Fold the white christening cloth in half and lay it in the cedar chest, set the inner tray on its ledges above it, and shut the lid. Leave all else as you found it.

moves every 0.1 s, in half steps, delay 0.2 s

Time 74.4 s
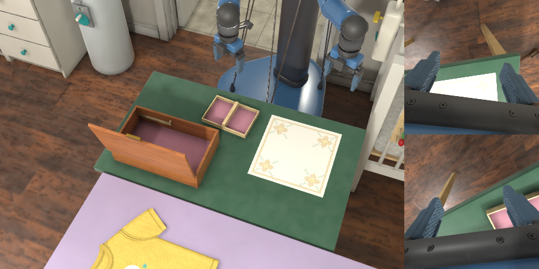C555 R506819549500600500572500431094e512764629 L598809516500600500572500431094e593774592

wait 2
L498500500 B501500501
L494500502500502500500 B501500503
L492500503 B502501505
L492500501500502500500 B502501506
L490500501500502500500 B503501507
L488500503500504500500 B503501508
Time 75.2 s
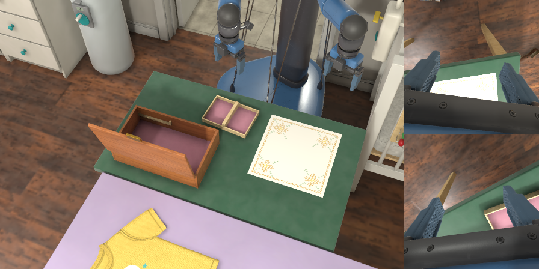C555 R506820548500600500573500431094e512764628 L598809516500600500572500431094e593774592

L486498505500504500500 B504502509
L484498505500504500500 B504502511
L482500505500504500500 B504501512
L482500505500506500500 B505501513
L480498505500506500500 B506502514
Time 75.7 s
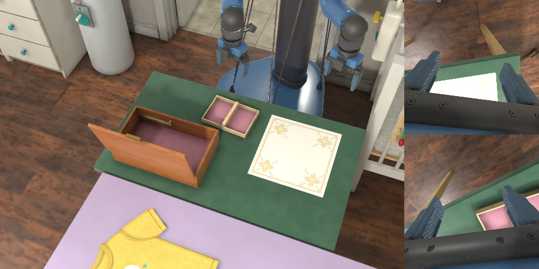C555 R510820544500600500575500434094e512764624 L598809516501600500572499431094e594774592

L478500506500506500500 B506503516
L476502506500506502500 B506503517
L476500506500506502500 B507502517
L474498506500508500500 B507502518
L472498507500508500500 B507503519
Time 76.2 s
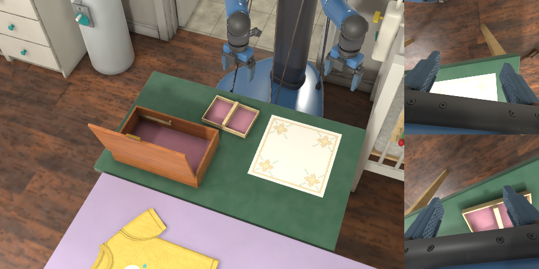C555 R514820537500600500579500439094e512764618 L599809516500600500572500431094e596774593

L472500509500508500500 B508503520
L471500508500508500500 B508503521
L469500508500508500500 B508503522
L469500507500508500500 B508504522
L469500509500508502500 B509504522
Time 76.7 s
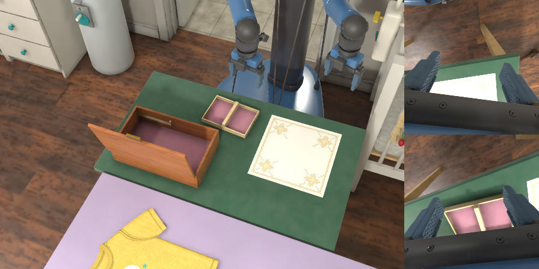C555 R521820529500600500584500445094e512764610 L599809516501600500572499431094e598774593

L467500508500510502500 B509503523
L467500507500510500500 B509503523
L466498509500510500500 B509503524
L466498510500508500500 B509504524
L465500509500508500500 B509504524
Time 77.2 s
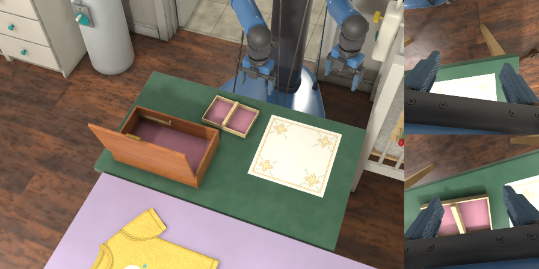C555 R529820521500600500588500452094e514764600 L599809516501600500572499431094e601774593

L467500509502510502500 B509504524
L467500508501510502500 B509503524
L466500510500510500500 B509503524
L464500509500510500500 B509503523
L466500508500508500500 B509503523
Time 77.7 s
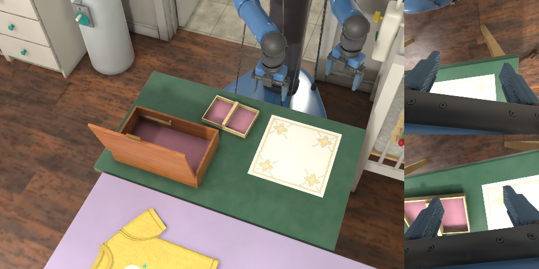C555 R540820513500600500592500461094e517764590 L600809516500600500573500431094e605774593

L468500508500508500500 B509503523
L470498509499508502500 B509504523
L469498508499508502500 B509504522
L469500507500508500500 B508503521
L471500508500508500500 B508503521
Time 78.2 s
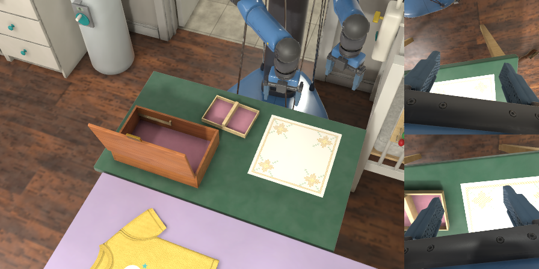C555 R550820506500600500595500470094e520764581 L600809517500600500573500432094e609774593

L470500509500508500500 B508503520
L473500508500508500500 B507503519
L475500506500508500500 B507502518
L475498506499508502500 B507502518
L477498506501506503500 B506502517
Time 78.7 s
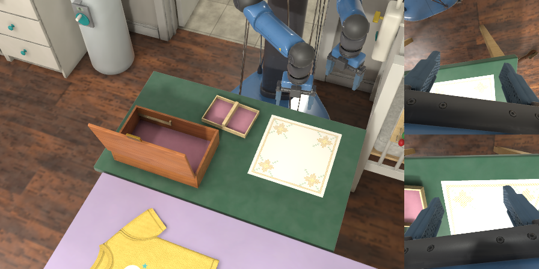C555 R560820500500600500597500477094e524764573 L600809517501600500573499432094e612774592

L477500506502506501500 B506503516
L479500505500506500500 B506502514
L482500504500504500500 B505502513
L482500504500504500500 B504502512
L484498504500504500500 B504502511
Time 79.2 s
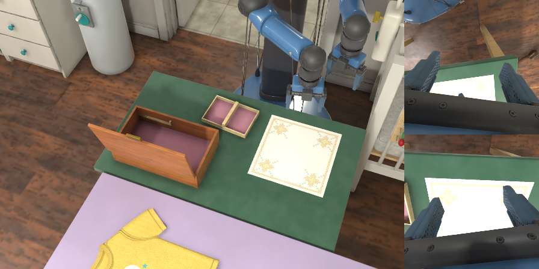C555 R567820497500600500599500483094e527764566 L600809517500600500573500432094e615774592

L488498505500504500500 B504501509
L489498503500504500500 B503501508
L489500503 B503501507
L492500502500502500500 B502501506
L494500501 B502500504
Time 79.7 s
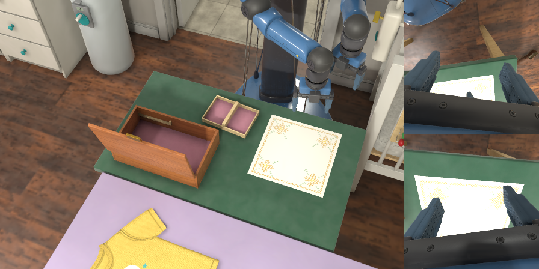C555 R572820495500600500599500487094e529764563 L600809517501600500573500432094e617774591

L496500502 B501500503
hold
hold
L500498500
hold
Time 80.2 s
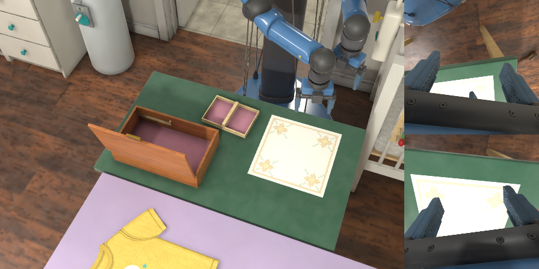C555 R574820494500600500599500488094e530764561 L600809517501600500574500432094e617774591

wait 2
E492500
E469500
E436499
E404499
E382499
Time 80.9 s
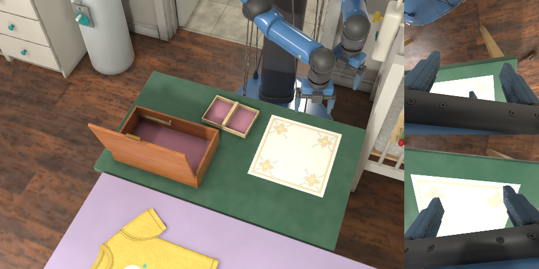C555 R574820494500600500599500488094e530764561 L600809517500600500573500432094e617774591

E375499
E385498
E410499
E445499
hold
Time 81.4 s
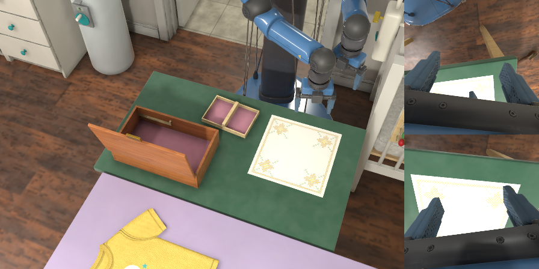C555 R574820494500600500599500488094e530764561 L600809517500600500573500432094e617774591

hold
hold
hold
hold
hold
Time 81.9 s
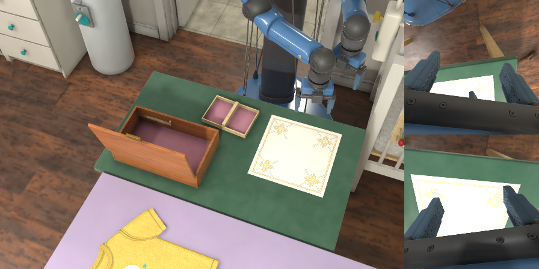C555 R574820494500600500599500488094e530764561 L600809517500600500573500432094e617774591

R488500501500484500496 L496504485500516500496
R476500504500468500492 L491510467500530500492
R470502504500464500500 L490512461500534500500
R470502504500464500489 L492512461500534500494
R472502503500464500500 L492512463500534500500
R472502505500464500496 L492512463500536500496
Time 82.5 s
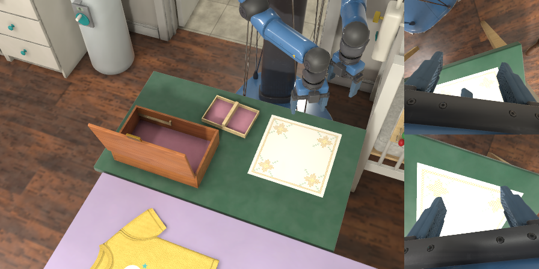C555 R569820495500600500599500511081e528766563 L599811510500600500557500418081e616774586

R472500505500464500500 L492510463500536500500
R472500505500462500496 L492510463498534501496
R472502503501462502500 L490512463498534501500
R472502503501464502496 L490512463500534500495
R472502503500464500500 L492510463500534500500
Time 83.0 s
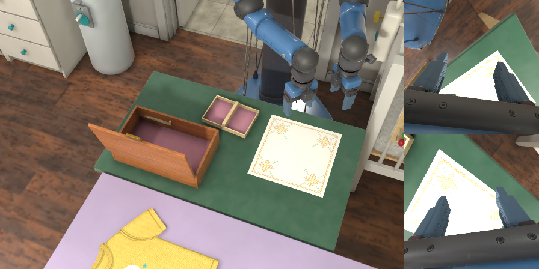C555 R561820496500600500589500546073e524768566 L596814499500600500526500404073e614774576

R472502503500464500495 L492512463500534500496
R472502505500464500500 L490512463500534500500
R472500505500464500496 L490510463500534500496
R472502505500464500500 L492510463498534501500
R472502503500464500496 L492512463498534501496
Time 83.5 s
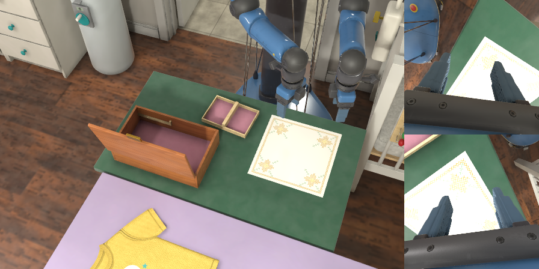C555 R553821497500600500567500574060e520769569 L594818489500600501493501400060e611772567

R472500503500464500500 L492512463500534500500
R474500505500466500500 L493510465500532500500
R486502502500478500500 L495506481500520500500
R496500499
L500498500
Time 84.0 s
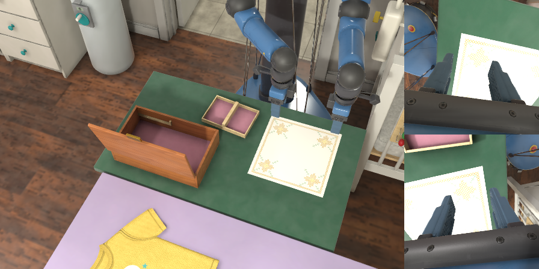C555 R546821498501600500540500592056e517771572 L592821479500600500462500407056e609770557

hold
hold
hold
R508526500 L493526506502500499500
R517554502504500499500 L487554514504500499500
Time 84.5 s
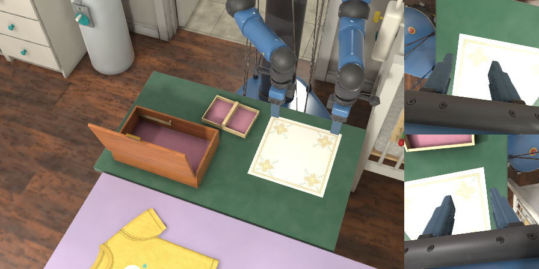C555 R546821498500600500539500592056e517771572 L592821479500600500461500408056e609770556

R519562503 L486562516504500499500
R519558501504500499500 L485558514504500499500
R515548500 L489548511
R510538499501500498500 L494538508
R504530501 L497530505500500500500
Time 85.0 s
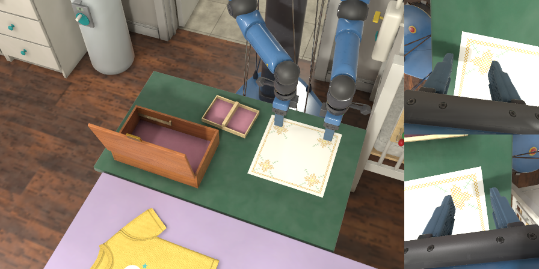C555 R550835498501600504538496592056e519770570 L588835482501600504461504408056e608770557

R502522506 L500522506
R511510524 L509510525
R519506549 L519506547
R522506560 L526506557
R522506560501500502500 L526506559500500500500
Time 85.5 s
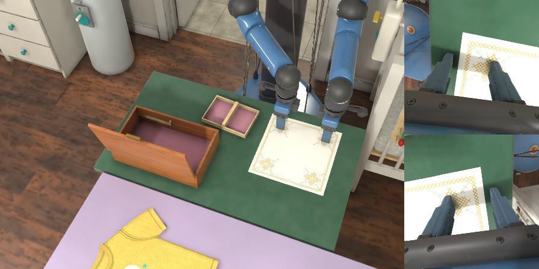C555 R552841501502600503539497592057e519770570 L589841486501600503461503408057e609770559

R520508553495500503500 L523508554494500502500
R516508543487500506500 L518510543487500506500
R510510528480500510500 L512510528480500510500
R504510515472500512500 L509508516474500511500
R502508508470500512500 L504508507470500512500
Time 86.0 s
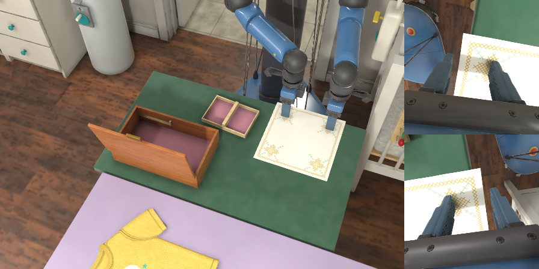C555 R557841514497600494539507592057e516773583 L594842498497600493461493408057e614774577

R501504504472500512500 L501504502470500512500
R500502500481500507500 L501500502482500509500
hold
hold
hold
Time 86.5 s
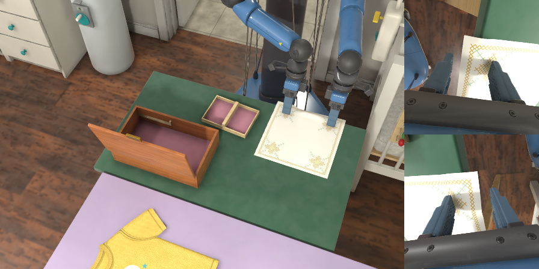C555 R558843515488595471537531588056e512774591 L595843500488595471463469412056e617773593

hold
R493498489 L497500490
R487496476 L493498481
R489486476 L491486482499500498500
R496474485 L494474487
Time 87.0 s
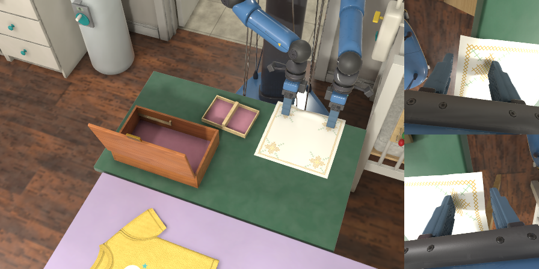C555 R557843513488595471537531588056e512774590 L594843498488595472463469412056e617773592

R497468490 L497470490
R496470493 L498470492
R497482497 L497482497
L499494498
R500500500
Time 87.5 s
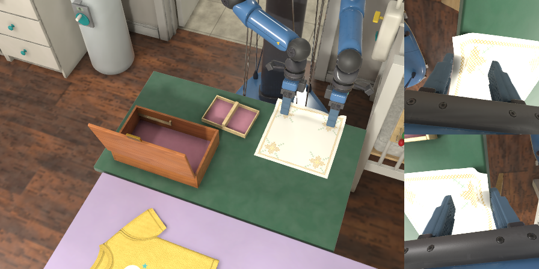C555 R555836509488595471537531588056e513774589 L593836495488595471463469412056e617774589

R500500500501500502460 L500500500500500500460
R500498500501500502460 L500500500500500500460
R500498500500500500460 L500500500500500500460
R500500500
L500500500500500500460
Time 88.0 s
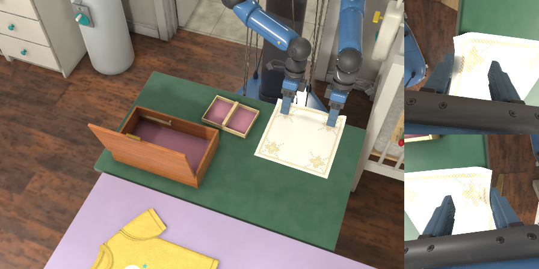C555 R555835509488595472537531588056e513774589 L593836495488595471463469412048e617774589

R500500500500500500460
R500500500500500500471
hold
hold
hold
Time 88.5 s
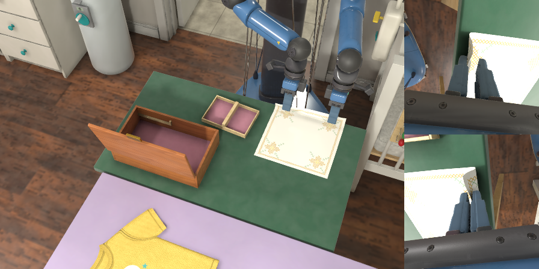C555 R555836509488595472537531588002e513774589 L593836495488595471463469412014e617774589

hold
hold
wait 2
R497476490502500499500 L495476489502500499500
R492452479506500498500 L489452476504500499500
R487444468505500497500 L484444465506500498500
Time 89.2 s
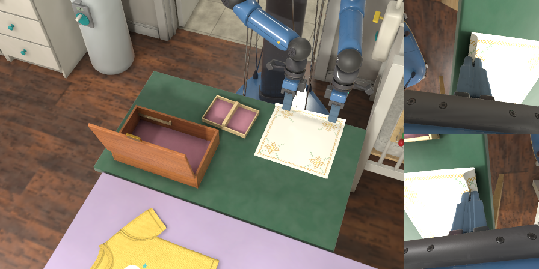C555 R555836509488595472537531588002e513774589 L593836495488595471463469412002e617774589

R483446461505500497500 L483446459506500498500
R479448454506500498500 L479448452505500497500
R477454446506500498500 L477452444505500497500
R473468439504502499500 L473468439506500498500
R472484433504502499500 L472484433506500498500
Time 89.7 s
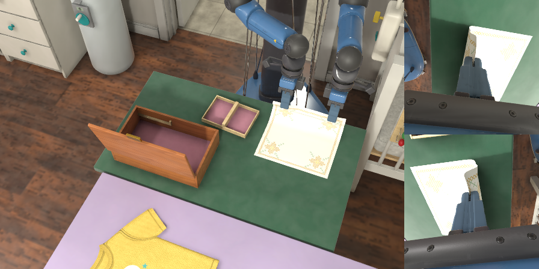C555 R551820499491597477537525589002e516773582 L588820483491597476462474411002e614774576

R471502431506500498500 L471502431506500498500
R472516433506500498500 L472516433506500498500
R476528440504500499500 L473528439504500499500
R477536446503500497500 L477534446503500497500
R478540450503500497500 L481538451503500497500
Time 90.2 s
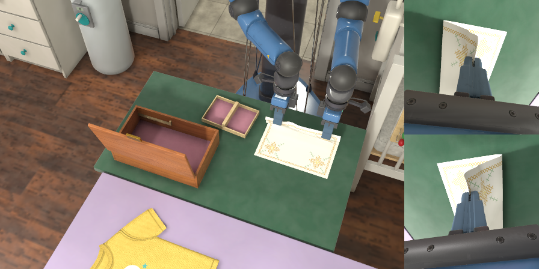C555 R543820480492598482538520590002e519769567 L580820464492598482462480410002e607769554

R479540454504500499500 L481540453504500499500
R483536461504500499500 L483538459504500499500
R487534466 L485536467
R488532470501500498500 L488534472502500499500
R489528476501500498534 L489528476502500499534
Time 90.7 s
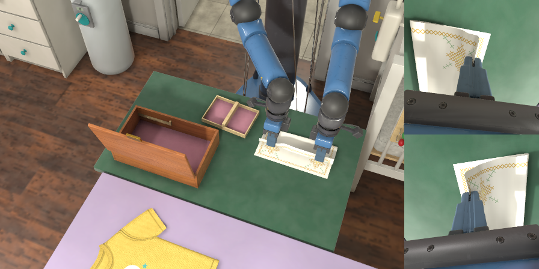C555 R538831467494599486538515591002e520762553 L574831451494599486462485409002e601760536

R494514485 L494514485
R496502493 L497502495
R499496498500500500500 L499496498
R500496500 L500496500
R500496500 L500496500
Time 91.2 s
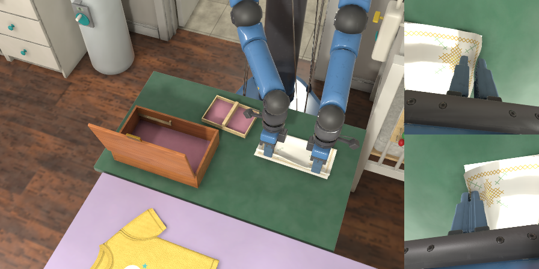C555 R535836462495599487539514591010e520758545 L572836447494599487462486409021e598753527

R500494500 L500494500
R502478506 L502478506
R507462517 L507462517
R514458529 L510458530
R519464540 L513464542500500500497
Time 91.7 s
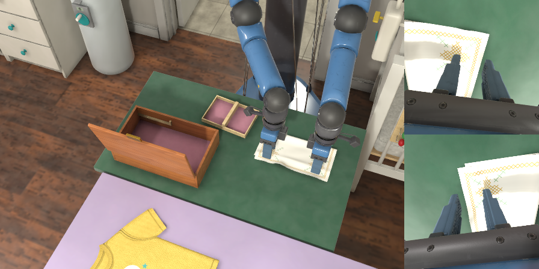C555 R536832463495599487539514591036e520759546 L573832447494599487462486409036e599754528

R527474553500500500497 L519474557500500500497
R533482562 L522482569
R537488569 L524488574502500499496
R536492567 L522492573
R522496542 L514496546
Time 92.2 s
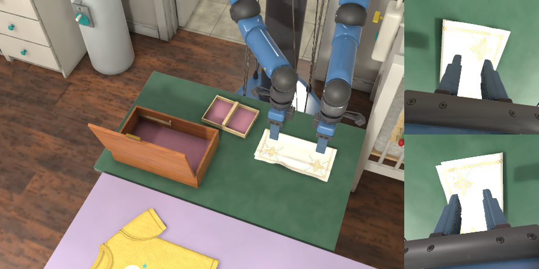C555 R543824477495599487539514591033e520765559 L578824462494599487462485409032e604765544

hold
L499500498
R499502496
hold
hold
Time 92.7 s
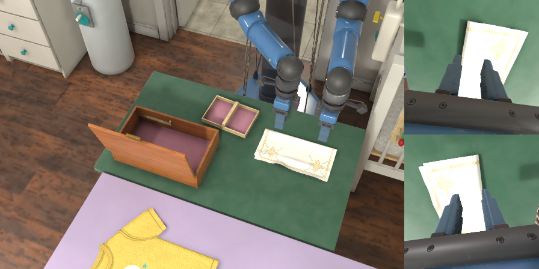C555 R547823484495599487539514591033e520768566 L580823470494599487462486409032e606769554

hold
R501498502
hold
R502516501 L500516500
R503542505 L501542502
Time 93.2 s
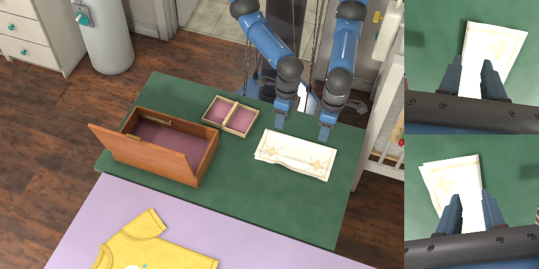C555 R547823484495599487539514591033e520768566 L580823470494599487462486409032e606769554

R503554505 L501554504
R503550503 L501550502
R501542502 L499542498
R499536498 L499536496
R499526496 L499526498
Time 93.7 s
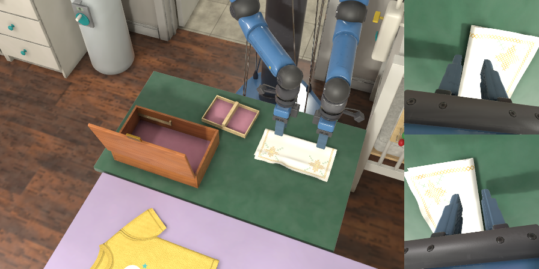C555 R547835485495599487539514591033e520768566 L580835470494599488462486409032e606769554

R499514498 L500514500
L500506500
hold
hold
R500500500500500500467 L501498502500500500468
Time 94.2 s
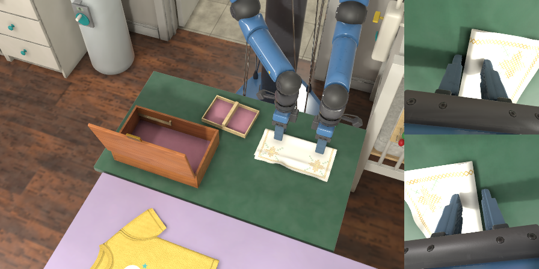C555 R547840484495599487539514591033e521768565 L580840470494599487462486409032e606768552

hold
L500500500
hold
hold
hold
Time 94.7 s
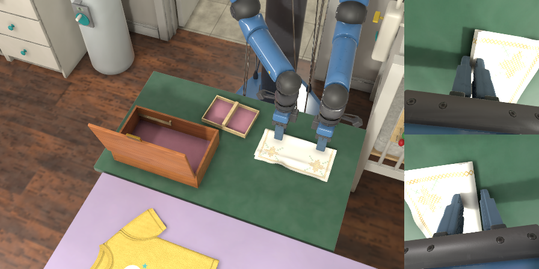C555 R547840484495599487539514591022e521768565 L580840470494599487462486409003e606768553

hold
hold
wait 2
R501466502497500503500 L501466502496500501500
R502434506493500504500 L502434506492500502500
R504424514491500505500 L504424514490500503500
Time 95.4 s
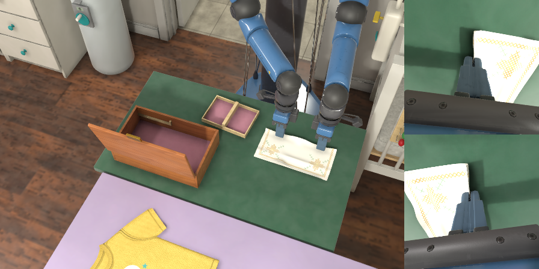C555 R547839484494599487539514591002e521768565 L580839470494599487462486409002e606768553

R508424521491500505500 L508424521491500505500
R512424530493500504500 L513424532491500505500
R517426539493500504500 L517424541491500505500
R519426549491500505500 L522426550491500505500
R523424556489500505500 L526426557491500505500
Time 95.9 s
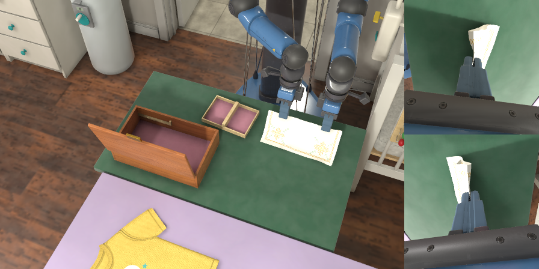C555 R550818490491597479538523590002e519770572 L582818475491597478462476411002e609772563

R524426558489500505500 L525424562490500503500
R523432554491500505500 L521430556492500502500
R513458534 L513458534495500503500
L505486511
R499500498
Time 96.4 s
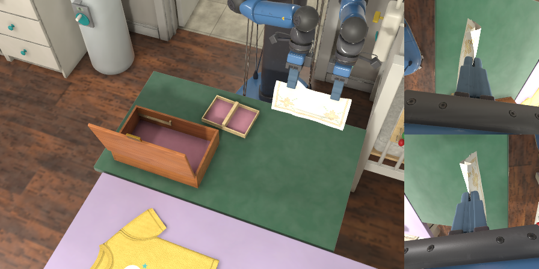C555 R555799503487594469537533587002e518772581 L588799489488595470463467413002e614774579

hold
hold
hold
hold
R501498502
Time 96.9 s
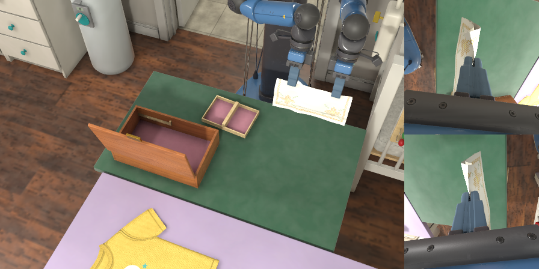C555 R556798504487594470537533587002e519772581 L589798490487594469464466413002e614774580

hold
L500500500
hold
hold
hold
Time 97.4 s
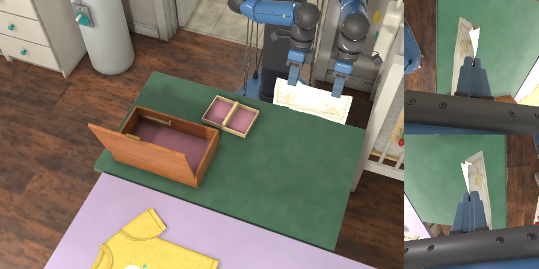C555 R556798505487594470537533587002e519772581 L589798491487594469464466413002e615774580

hold
hold
R500500500
hold
hold
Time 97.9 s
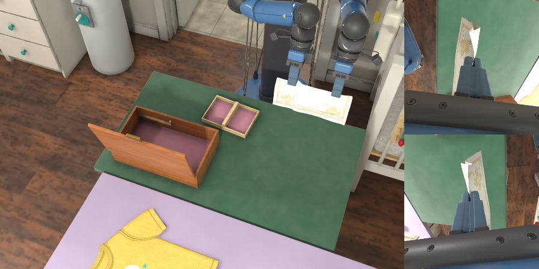C555 R556798505487594470537533587002e519772581 L589798491487594469464466413002e615774580

B501499499
B506494492
B513486481
B521477469
L490502495501500498500 B527471461
B530466456
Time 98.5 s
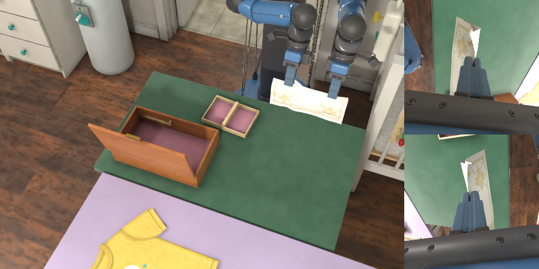C555 R551797503485594470539534586002e515772580 L584797489485594469462466414002e611774577

B531465453
B530466454
B527470459
B521476467
B515483477
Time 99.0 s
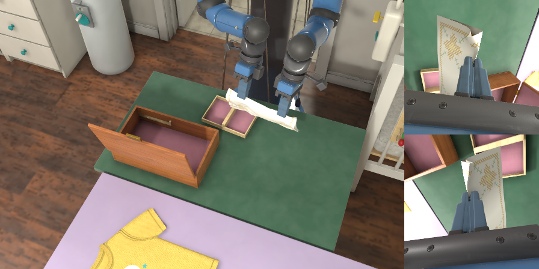C555 R511798493482595473553533578002e490772576 L540798473482594473447467422002e584774555

L505498502 B507492488
hold
hold
hold
hold
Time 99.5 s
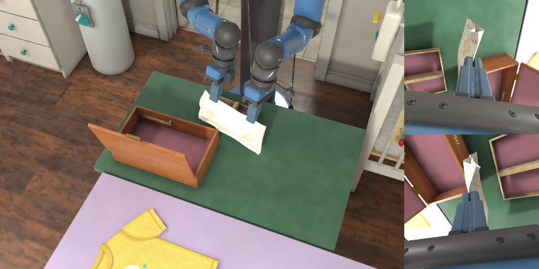C555 R493798491480595474559533574002e479772576 L521798469480594474441467426002e571774548

hold
B500500500
hold
hold
hold
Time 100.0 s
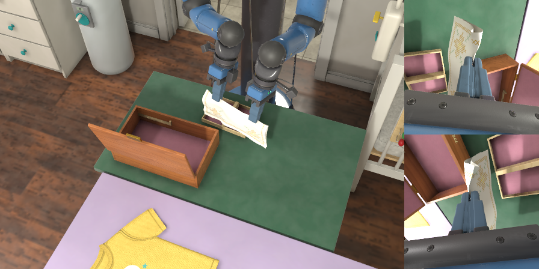C555 R494798491479594474559533574002e480772576 L522798469480594474442467426002e571774548

hold
hold
hold
hold
hold
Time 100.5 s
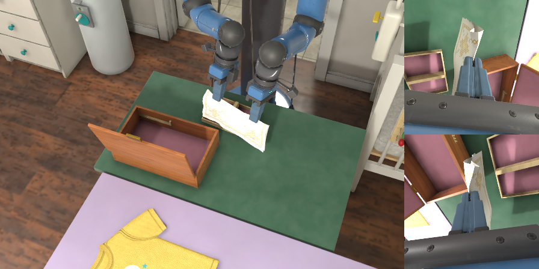C555 R495798492479594474559533574002e480772576 L523798469479594474442467426002e571774548

hold
hold
hold
hold
hold
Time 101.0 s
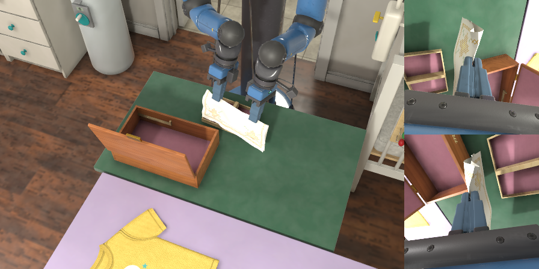C555 R495798492479594474559533574002e480772576 L523798469479594474442467426002e571774548

hold
hold
hold
hold
R493500504 L493500504
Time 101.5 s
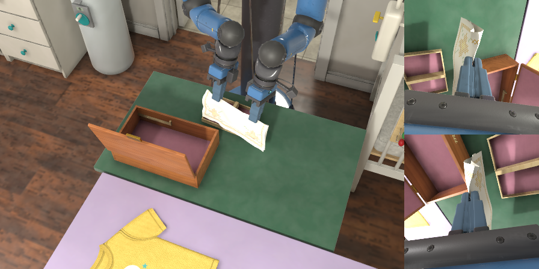C555 R495798492479594474559533574002e480772576 L523798469479594474442467426002e571774548

R461502516500494500500 L465502523500494500500
R424504529500486500500 L433504544500488500500
R406504537498484501500 L418502553500486500500
R404504538498486501500 L415502553498484501500
R407504536498486501500 L417504552499484503500
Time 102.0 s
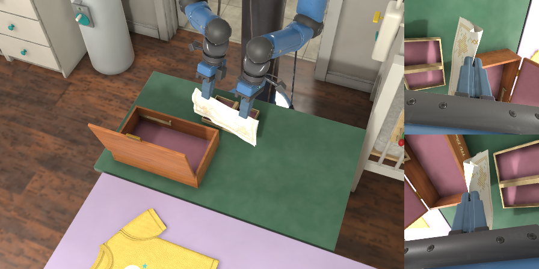C555 R486798495481594473555533577002e476773581 L515798474481594473445467423002e571774549

R408504533499486503500 L420504550501486502500
R410506532499484503500 L422504549501486502500
R412508529500486500500 L424506545501486502500
R420510515500488500500 L429510526503488501500
R430516492501490502500 L438516502502492499500
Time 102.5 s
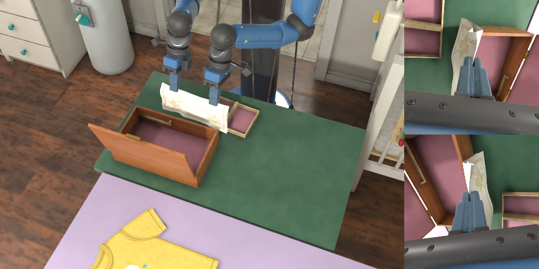C555 R457800506486594469541534585002e473774597 L490800490485594469459466416002e564773546

R446524464503494501500 L450524471502496499500
R460530444504498500500 L464530447504498500500
R472538437504500500500 L472538437504498500500
R477544442504500500500 L477544442504500500500
R480550451503500498500 L480550451504500500500
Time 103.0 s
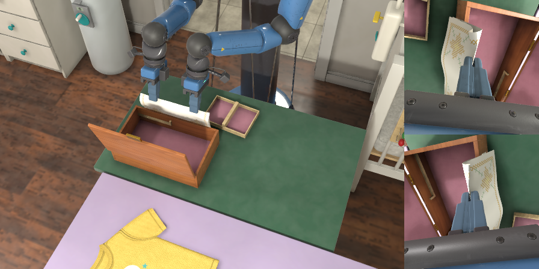C555 R442806498488595471536531588002e473774590 L475806484488595471463469412002e551771540

R483554459503500498500 L485556458503500498500
R483556464 L487556461502500499500
R486556464502500499500 L486556464502500499500
R487554466503500498500 L486554464502500499500
R486548464 L486548464503500501500
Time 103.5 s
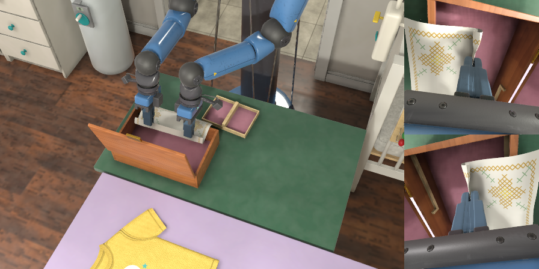C555 R436822485490596474537528589002e468773577 L470821472490596475463473411002e543767532

R485536463503500501500 L487538461503500501500
R485526463 L486528460502500499500
R484518461 L483520459502500499500
R484514461502500499526 L484514461502500499526
R489506474 L490506476
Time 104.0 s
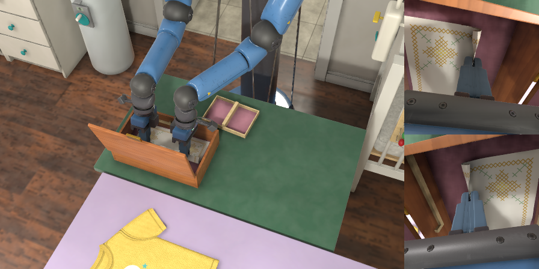C555 R432833475490597477537525589002e464769565 L466833461490597477463475411002e535761523

R496500489 L497498490
R499496498 L499496498
R500494500 L499494498
R500494500 L500494500
R500492500 L500492500
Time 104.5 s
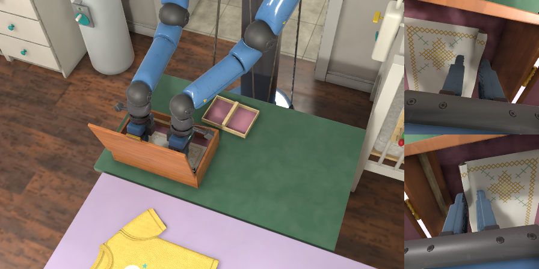C555 R430834470491597478537524590018e461767558 L464834456491597478463476410026e530755517

R503476505 L501476506
R506456515 L506458515
R508446525502500499500 L514446524502500499500
R509442534503500498507 L518440531504500500507
R508438542508500498500 L523438535508500498500
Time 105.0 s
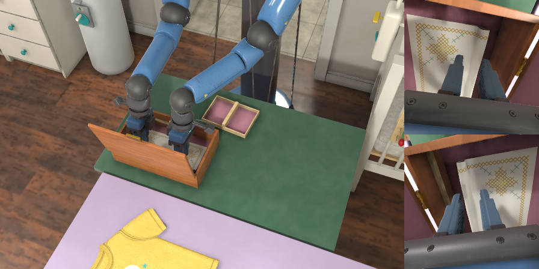C555 R431827472491597478537524590028e462768560 L465827458491597478463476410028e532758519

R510436548510500497512 L528436539509500495512
R509432550511500496500 L530434543510500494500
R506438550511500496500 L529438541511500496500
R504462530 L518462527
R502488511 L507488508
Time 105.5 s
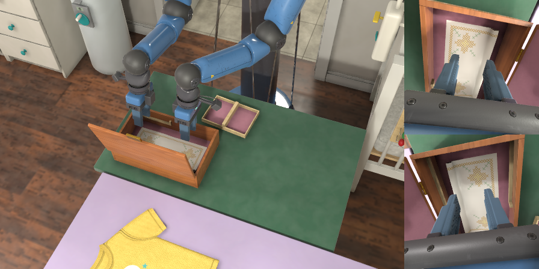C555 R433809484494599485538516591040e464770566 L472809468494599485462484409040e538763525

R500500500502500499500
L499500498
hold
hold
hold
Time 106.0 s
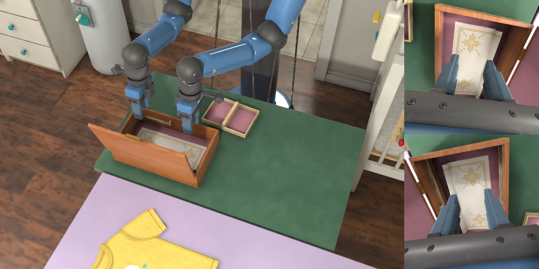C555 R433806487495599487538514592040e464770566 L473806470494599487462486409040e539764525

R500498500 L500500500
hold
hold
R523504507501516497500 L523500496500500500503
R549506515501532497500 L550498494
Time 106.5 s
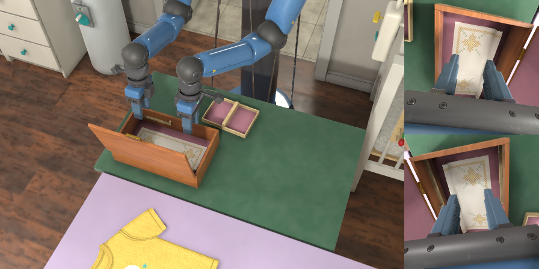C555 R433806487494599487538514592040e464770566 L473806470494599487462486409040e539763525

R558508519501536497500 L561498494
R558508519501536497500 L561498494500500500505
R556508520502536496500 L556500493
R554508517502534496500 L553500492
R554510517501534497500 L556500493
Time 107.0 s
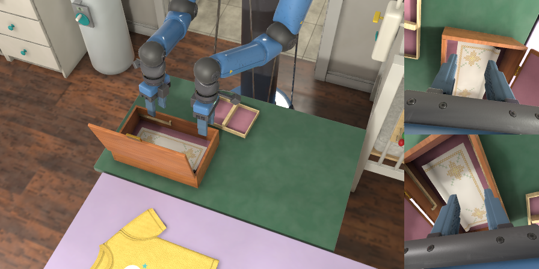C555 R447808491493599490563512576040e468771571 L487806469494599487462486409045e547767528

R554508517501536497503 L558500491502500499504
R555508519501536495500 L558500491
R557508518501536495500 L559500493499500498500
R557508518501536497500 L557500494
R555508519501536497500 L556500492500500500503
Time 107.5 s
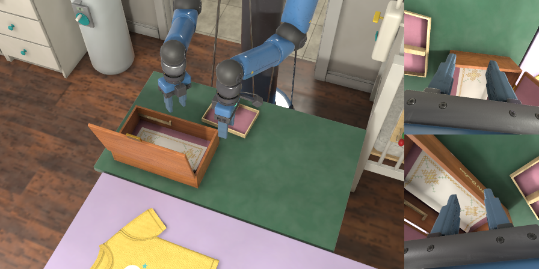C555 R462810496494600493586509551043e472773576 L503806466494599488462486409049e555770531

R555510519501536495500 L556500493
R555510519501536495500 L556500493
R555508519501534497500 L556500493
R555508519501534497500 L558498491499500498503
R556508516501536495500 L559498493
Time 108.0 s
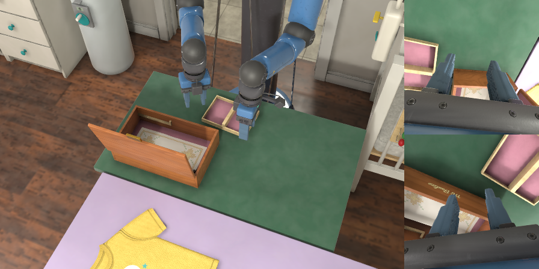C555 R477813501495600496598506518043e474773580 L519806464494599488462486409052e563772535

R556508516501536495500 L556500492
R554508517501536497500 L556500492
R555510519501536497500 L556500493500500500504
R557508518501536495500 L556500492
R557508518501536495500 L557500494
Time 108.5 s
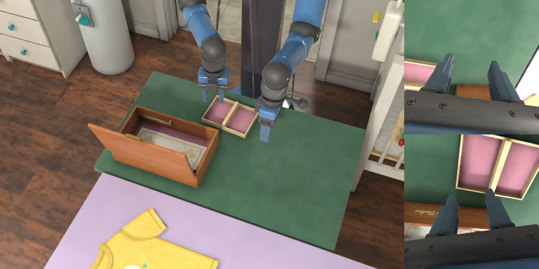C555 R492815505496600498599503487043e475773582 L533806462495599487462486409055e567773539

R554508517501536497500 L559498493
R551508516501534497500 L553498492
R531504509501520497500 L532500495
R509500504
hold
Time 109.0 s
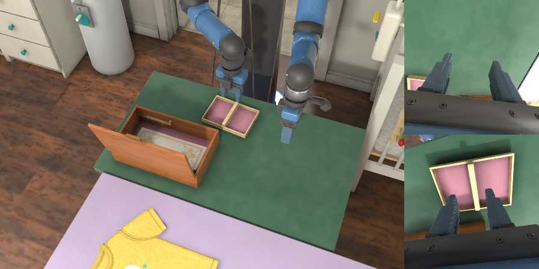C555 R508818510499600500588501453043e477773583 L550806460494599487462486409059e570773541

hold
hold
R500500500
R499516494
R493542488
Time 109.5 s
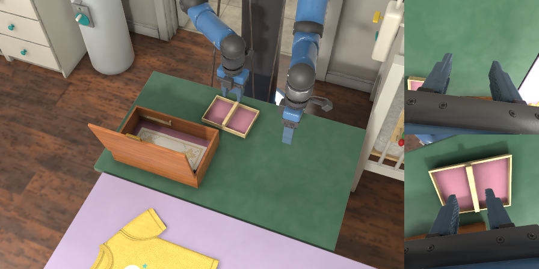C555 R508818510500600500588500452043e477773583 L550806460495599487462486409059e571773541

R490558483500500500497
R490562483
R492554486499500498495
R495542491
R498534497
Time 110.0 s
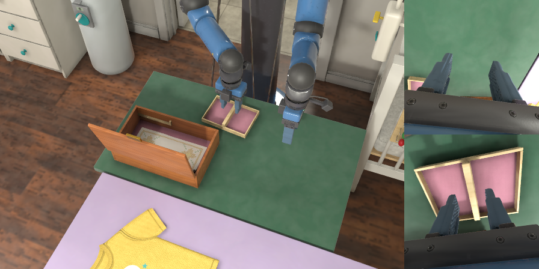C555 R506831507500600500588500452043e477773581 L550806460495599487462486409059e571773541

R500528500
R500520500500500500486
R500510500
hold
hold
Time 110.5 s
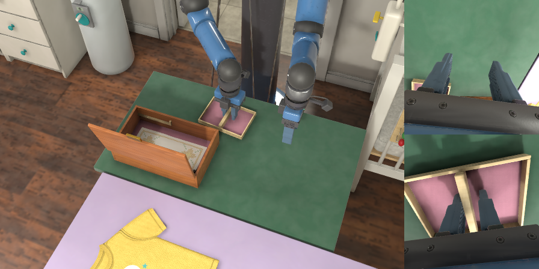C555 R505839506500600500588500452024e477773580 L550806460495599487462486409059e571773541

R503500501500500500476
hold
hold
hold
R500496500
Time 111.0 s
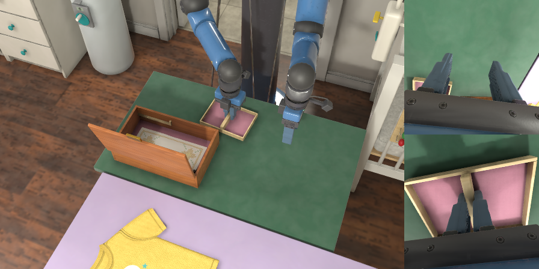C555 R506839506500600500588500452011e477773580 L550806460495599487462486409059e571773541

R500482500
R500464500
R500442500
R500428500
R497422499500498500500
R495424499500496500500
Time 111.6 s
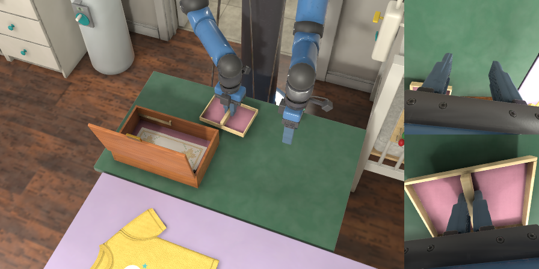C555 R506831506500600500588500452011e477773581 L550806460494599487462486409059e571773541

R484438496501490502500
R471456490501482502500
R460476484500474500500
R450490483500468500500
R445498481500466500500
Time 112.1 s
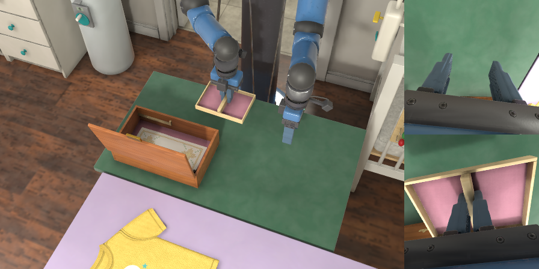C555 R502813505500600500592500460011e478773579 L550806460494599487462486409059e571773541

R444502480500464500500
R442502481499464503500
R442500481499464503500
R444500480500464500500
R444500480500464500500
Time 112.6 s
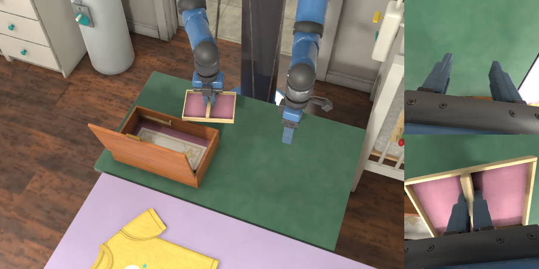C555 R487813499500600500600500492011e475773576 L550806460494599487462486409059e571773541

R445500481498464501500
R445500481498462501500
R444500480500462500500
R444500480500464500500
R445500481501464502500
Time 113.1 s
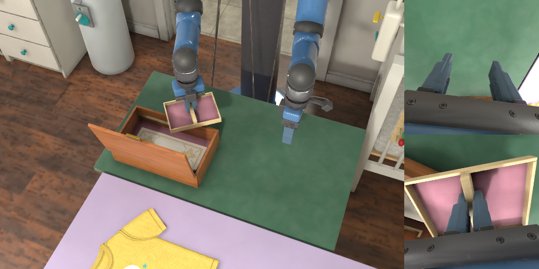C555 R471813494500600500596500527011e473772572 L550806460494599487462486409059e571773541

R445498481499464503500
R442500481498464501500
R442500481500464500500
R445500481500464500500
R444500480500464500500
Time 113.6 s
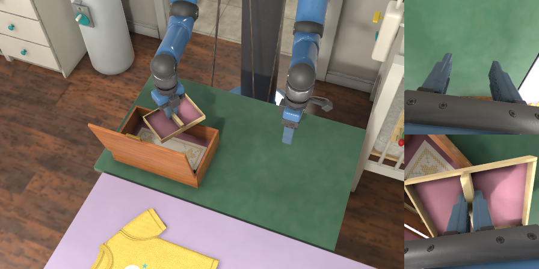C555 R455813488500600500581500559011e469770566 L550806460494599487462486409059e571773541

R444500480500464500500
R445500481498464501500
R448500482498464501500
R451502485500468500500
R465510488500478500500
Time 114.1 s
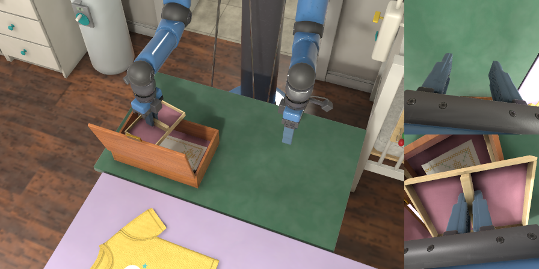C555 R439814483500600500555500583011e463767558 L550806460494599487462486409059e571773541

R479518492498486501500
R492512498
R498502501
hold
hold
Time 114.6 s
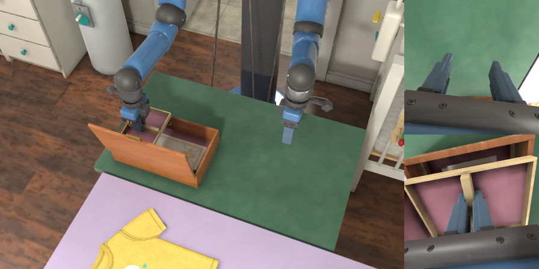C555 R431817480500600500539500592011e459765554 L550806460495599487462486409059e571773541

R489506504501500502500
R477514509
R483522507
R495526503
R500526500
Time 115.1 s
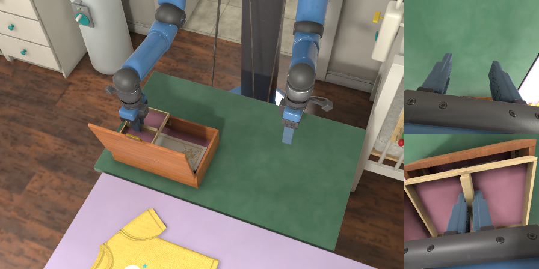C555 R428818481499600500539500592011e458765555 L550806460494599487462486409059e571773541

R501526502
R501526502
R500526500
R500514500
R500502500
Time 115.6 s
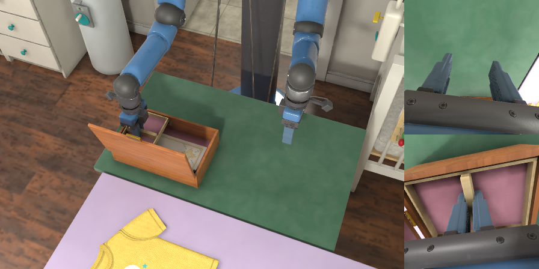C555 R428826481499600500539500592011e458765555 L550806460494599487462486409059e571773541

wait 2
R500500500500500500525
hold
R500498500
R500496500
hold
R500492500
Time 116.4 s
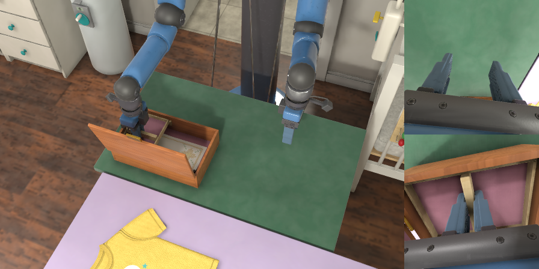C555 R428828481499600500539500592021e458765555 L550806460495599487462486409059e571773541

R500468500
R502444499
R505432492498500501500
R509426483495500503500
R513422474489500504500
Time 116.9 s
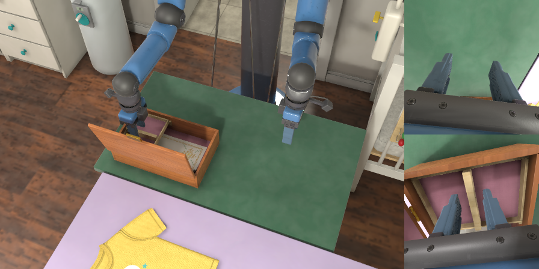C555 R428821481499600500539500592036e458765555 L550806460495599487462486409059e571773541

R516416465487500505500
R523412456483500507500
R524410451481500507500
R525410448481500507500
R525408448479500508500
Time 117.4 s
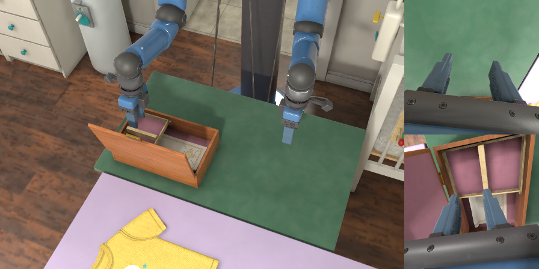C555 R432798473494599489538512591036e460764552 L550806460495599487462486409059e571773541

R528408449479500508500
R525410448479500508500
R518420443482500508500
R510436438485500506500
R495460429490500503500
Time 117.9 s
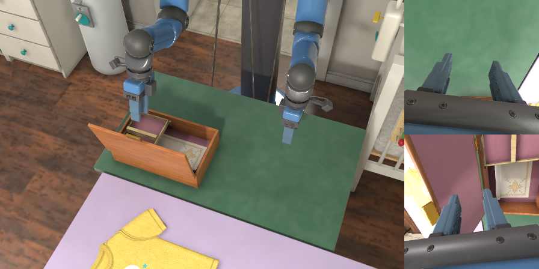C555 R439772458487594469537533587036e462759543 L550806460495599487462486409059e571773541

R484484426494498501500
R486496453
R494500485498500501500
hold
hold
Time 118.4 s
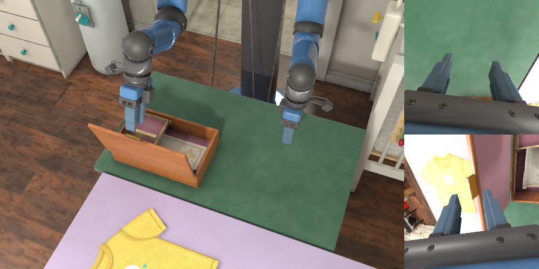C555 R438763441484591462535541584036e461750531 L550806460495599487462486409059e571773541

hold
hold
R496520493502500499500
R492540486505500497500
R492546486505500497500
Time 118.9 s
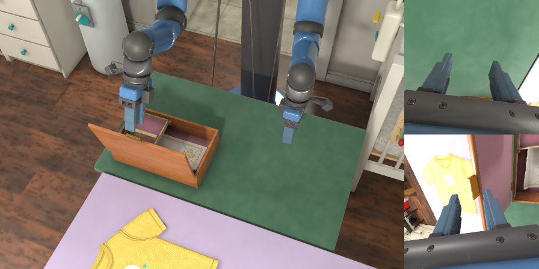C555 R438763441484591461535542584036e461750531 L550806460494599487462486409059e571773541

R495540491503500498490
R506522515500500500500
R518502543495500503500
R529496564493500504500
R533500580493500504500
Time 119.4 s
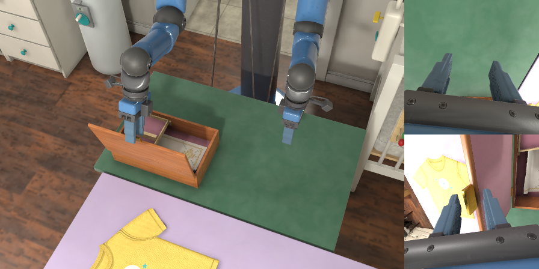C555 R437773440485592464536538585036e461751532 L550806460495599487462486409059e571773541

R534510585490500503500
R534518585490500503500
R534526582490500503500
R533534580489500504500
R533542576487500505500
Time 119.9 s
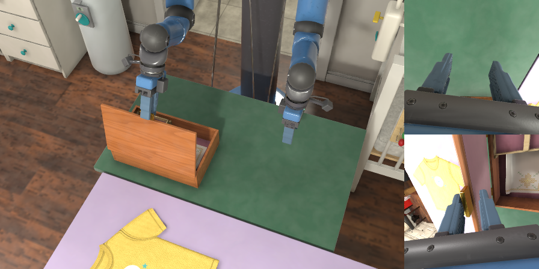C555 R446774461482588456534547581026e467765553 L550806460494599487462486409059e571773541

R530550571485500506500
R527558565485500506500
R524564560483500507500
R523570554483500507500
R519574547485500506500
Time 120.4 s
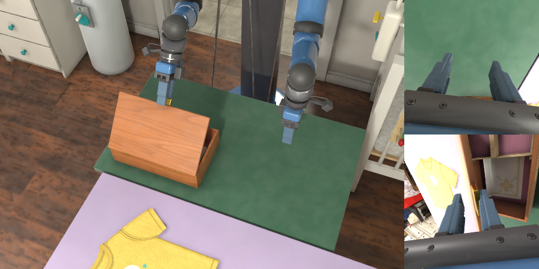C555 R454785479478581446531558575026e473774585 L550806460494599487462486409059e571773541

R516578539487500505500
R514578531487500505500
R510570522489500504500
R506560515492500502500
R505546509494498501500
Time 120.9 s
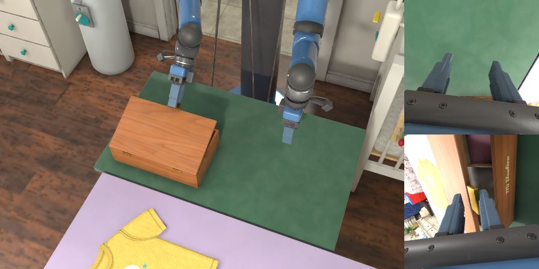C555 R459808493472570434527571565026e472772611 L550806460494599487462486409059e571773541

R503536505495498503500
R501528502495500503500
R502520503496500500507
R506500515500500500500
R510480524504500500515
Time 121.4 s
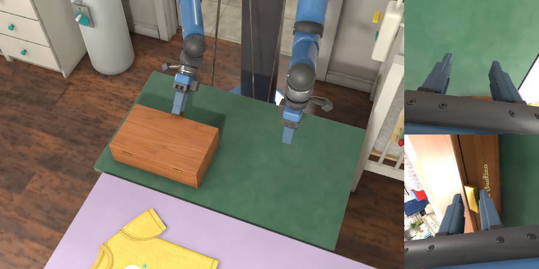C555 R460821496471565430525576560026e471771616 L550806460495599487462486409059e571773541

R509468527508500498500
R509462523510500494529
R507452517518502492500
R504442511524502490540
R504436507530500487529
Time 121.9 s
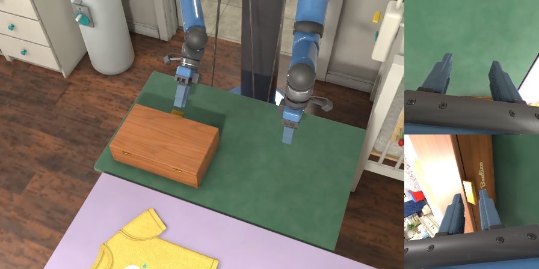C555 R463815501472569433526573563027e470769620 L550806460494599487462486409059e571773541

R503436505530500487500
R502460503519500493500
R500486500
hold
R498498501500500500500
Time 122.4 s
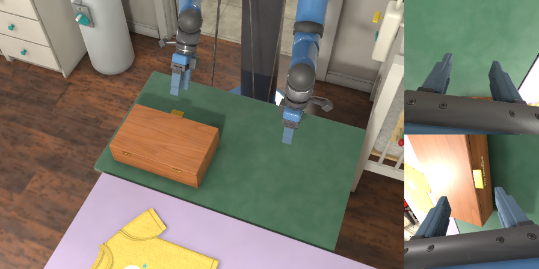C555 R464800504479584451533554578070e472772610 L550806460494599487462486409059e571773541

hold
hold
hold
hold
R500500500
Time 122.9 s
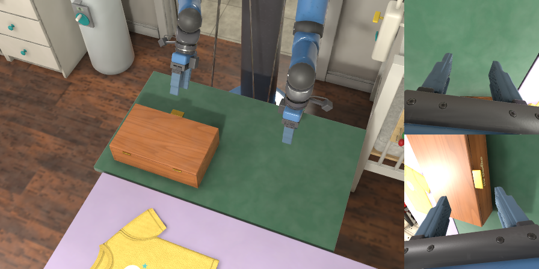C555 R464800504479585451533553578070e472772609 L550806460495599487462486409059e571773541

hold
hold
hold
hold
hold
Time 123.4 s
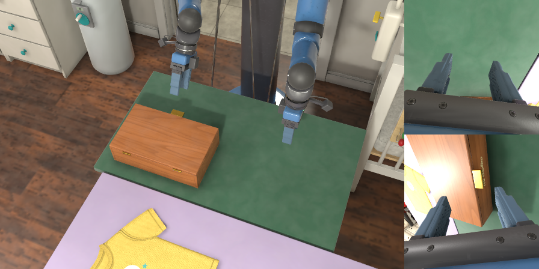C555 R464800504479585451533553578070e472772609 L550806460495599487462486409059e571773541

hold
hold
hold
hold
hold
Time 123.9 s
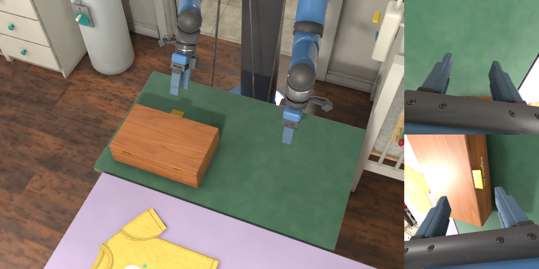C555 R464800504479585451533553578070e472772609 L550806460494599487462486409059e571773541

done
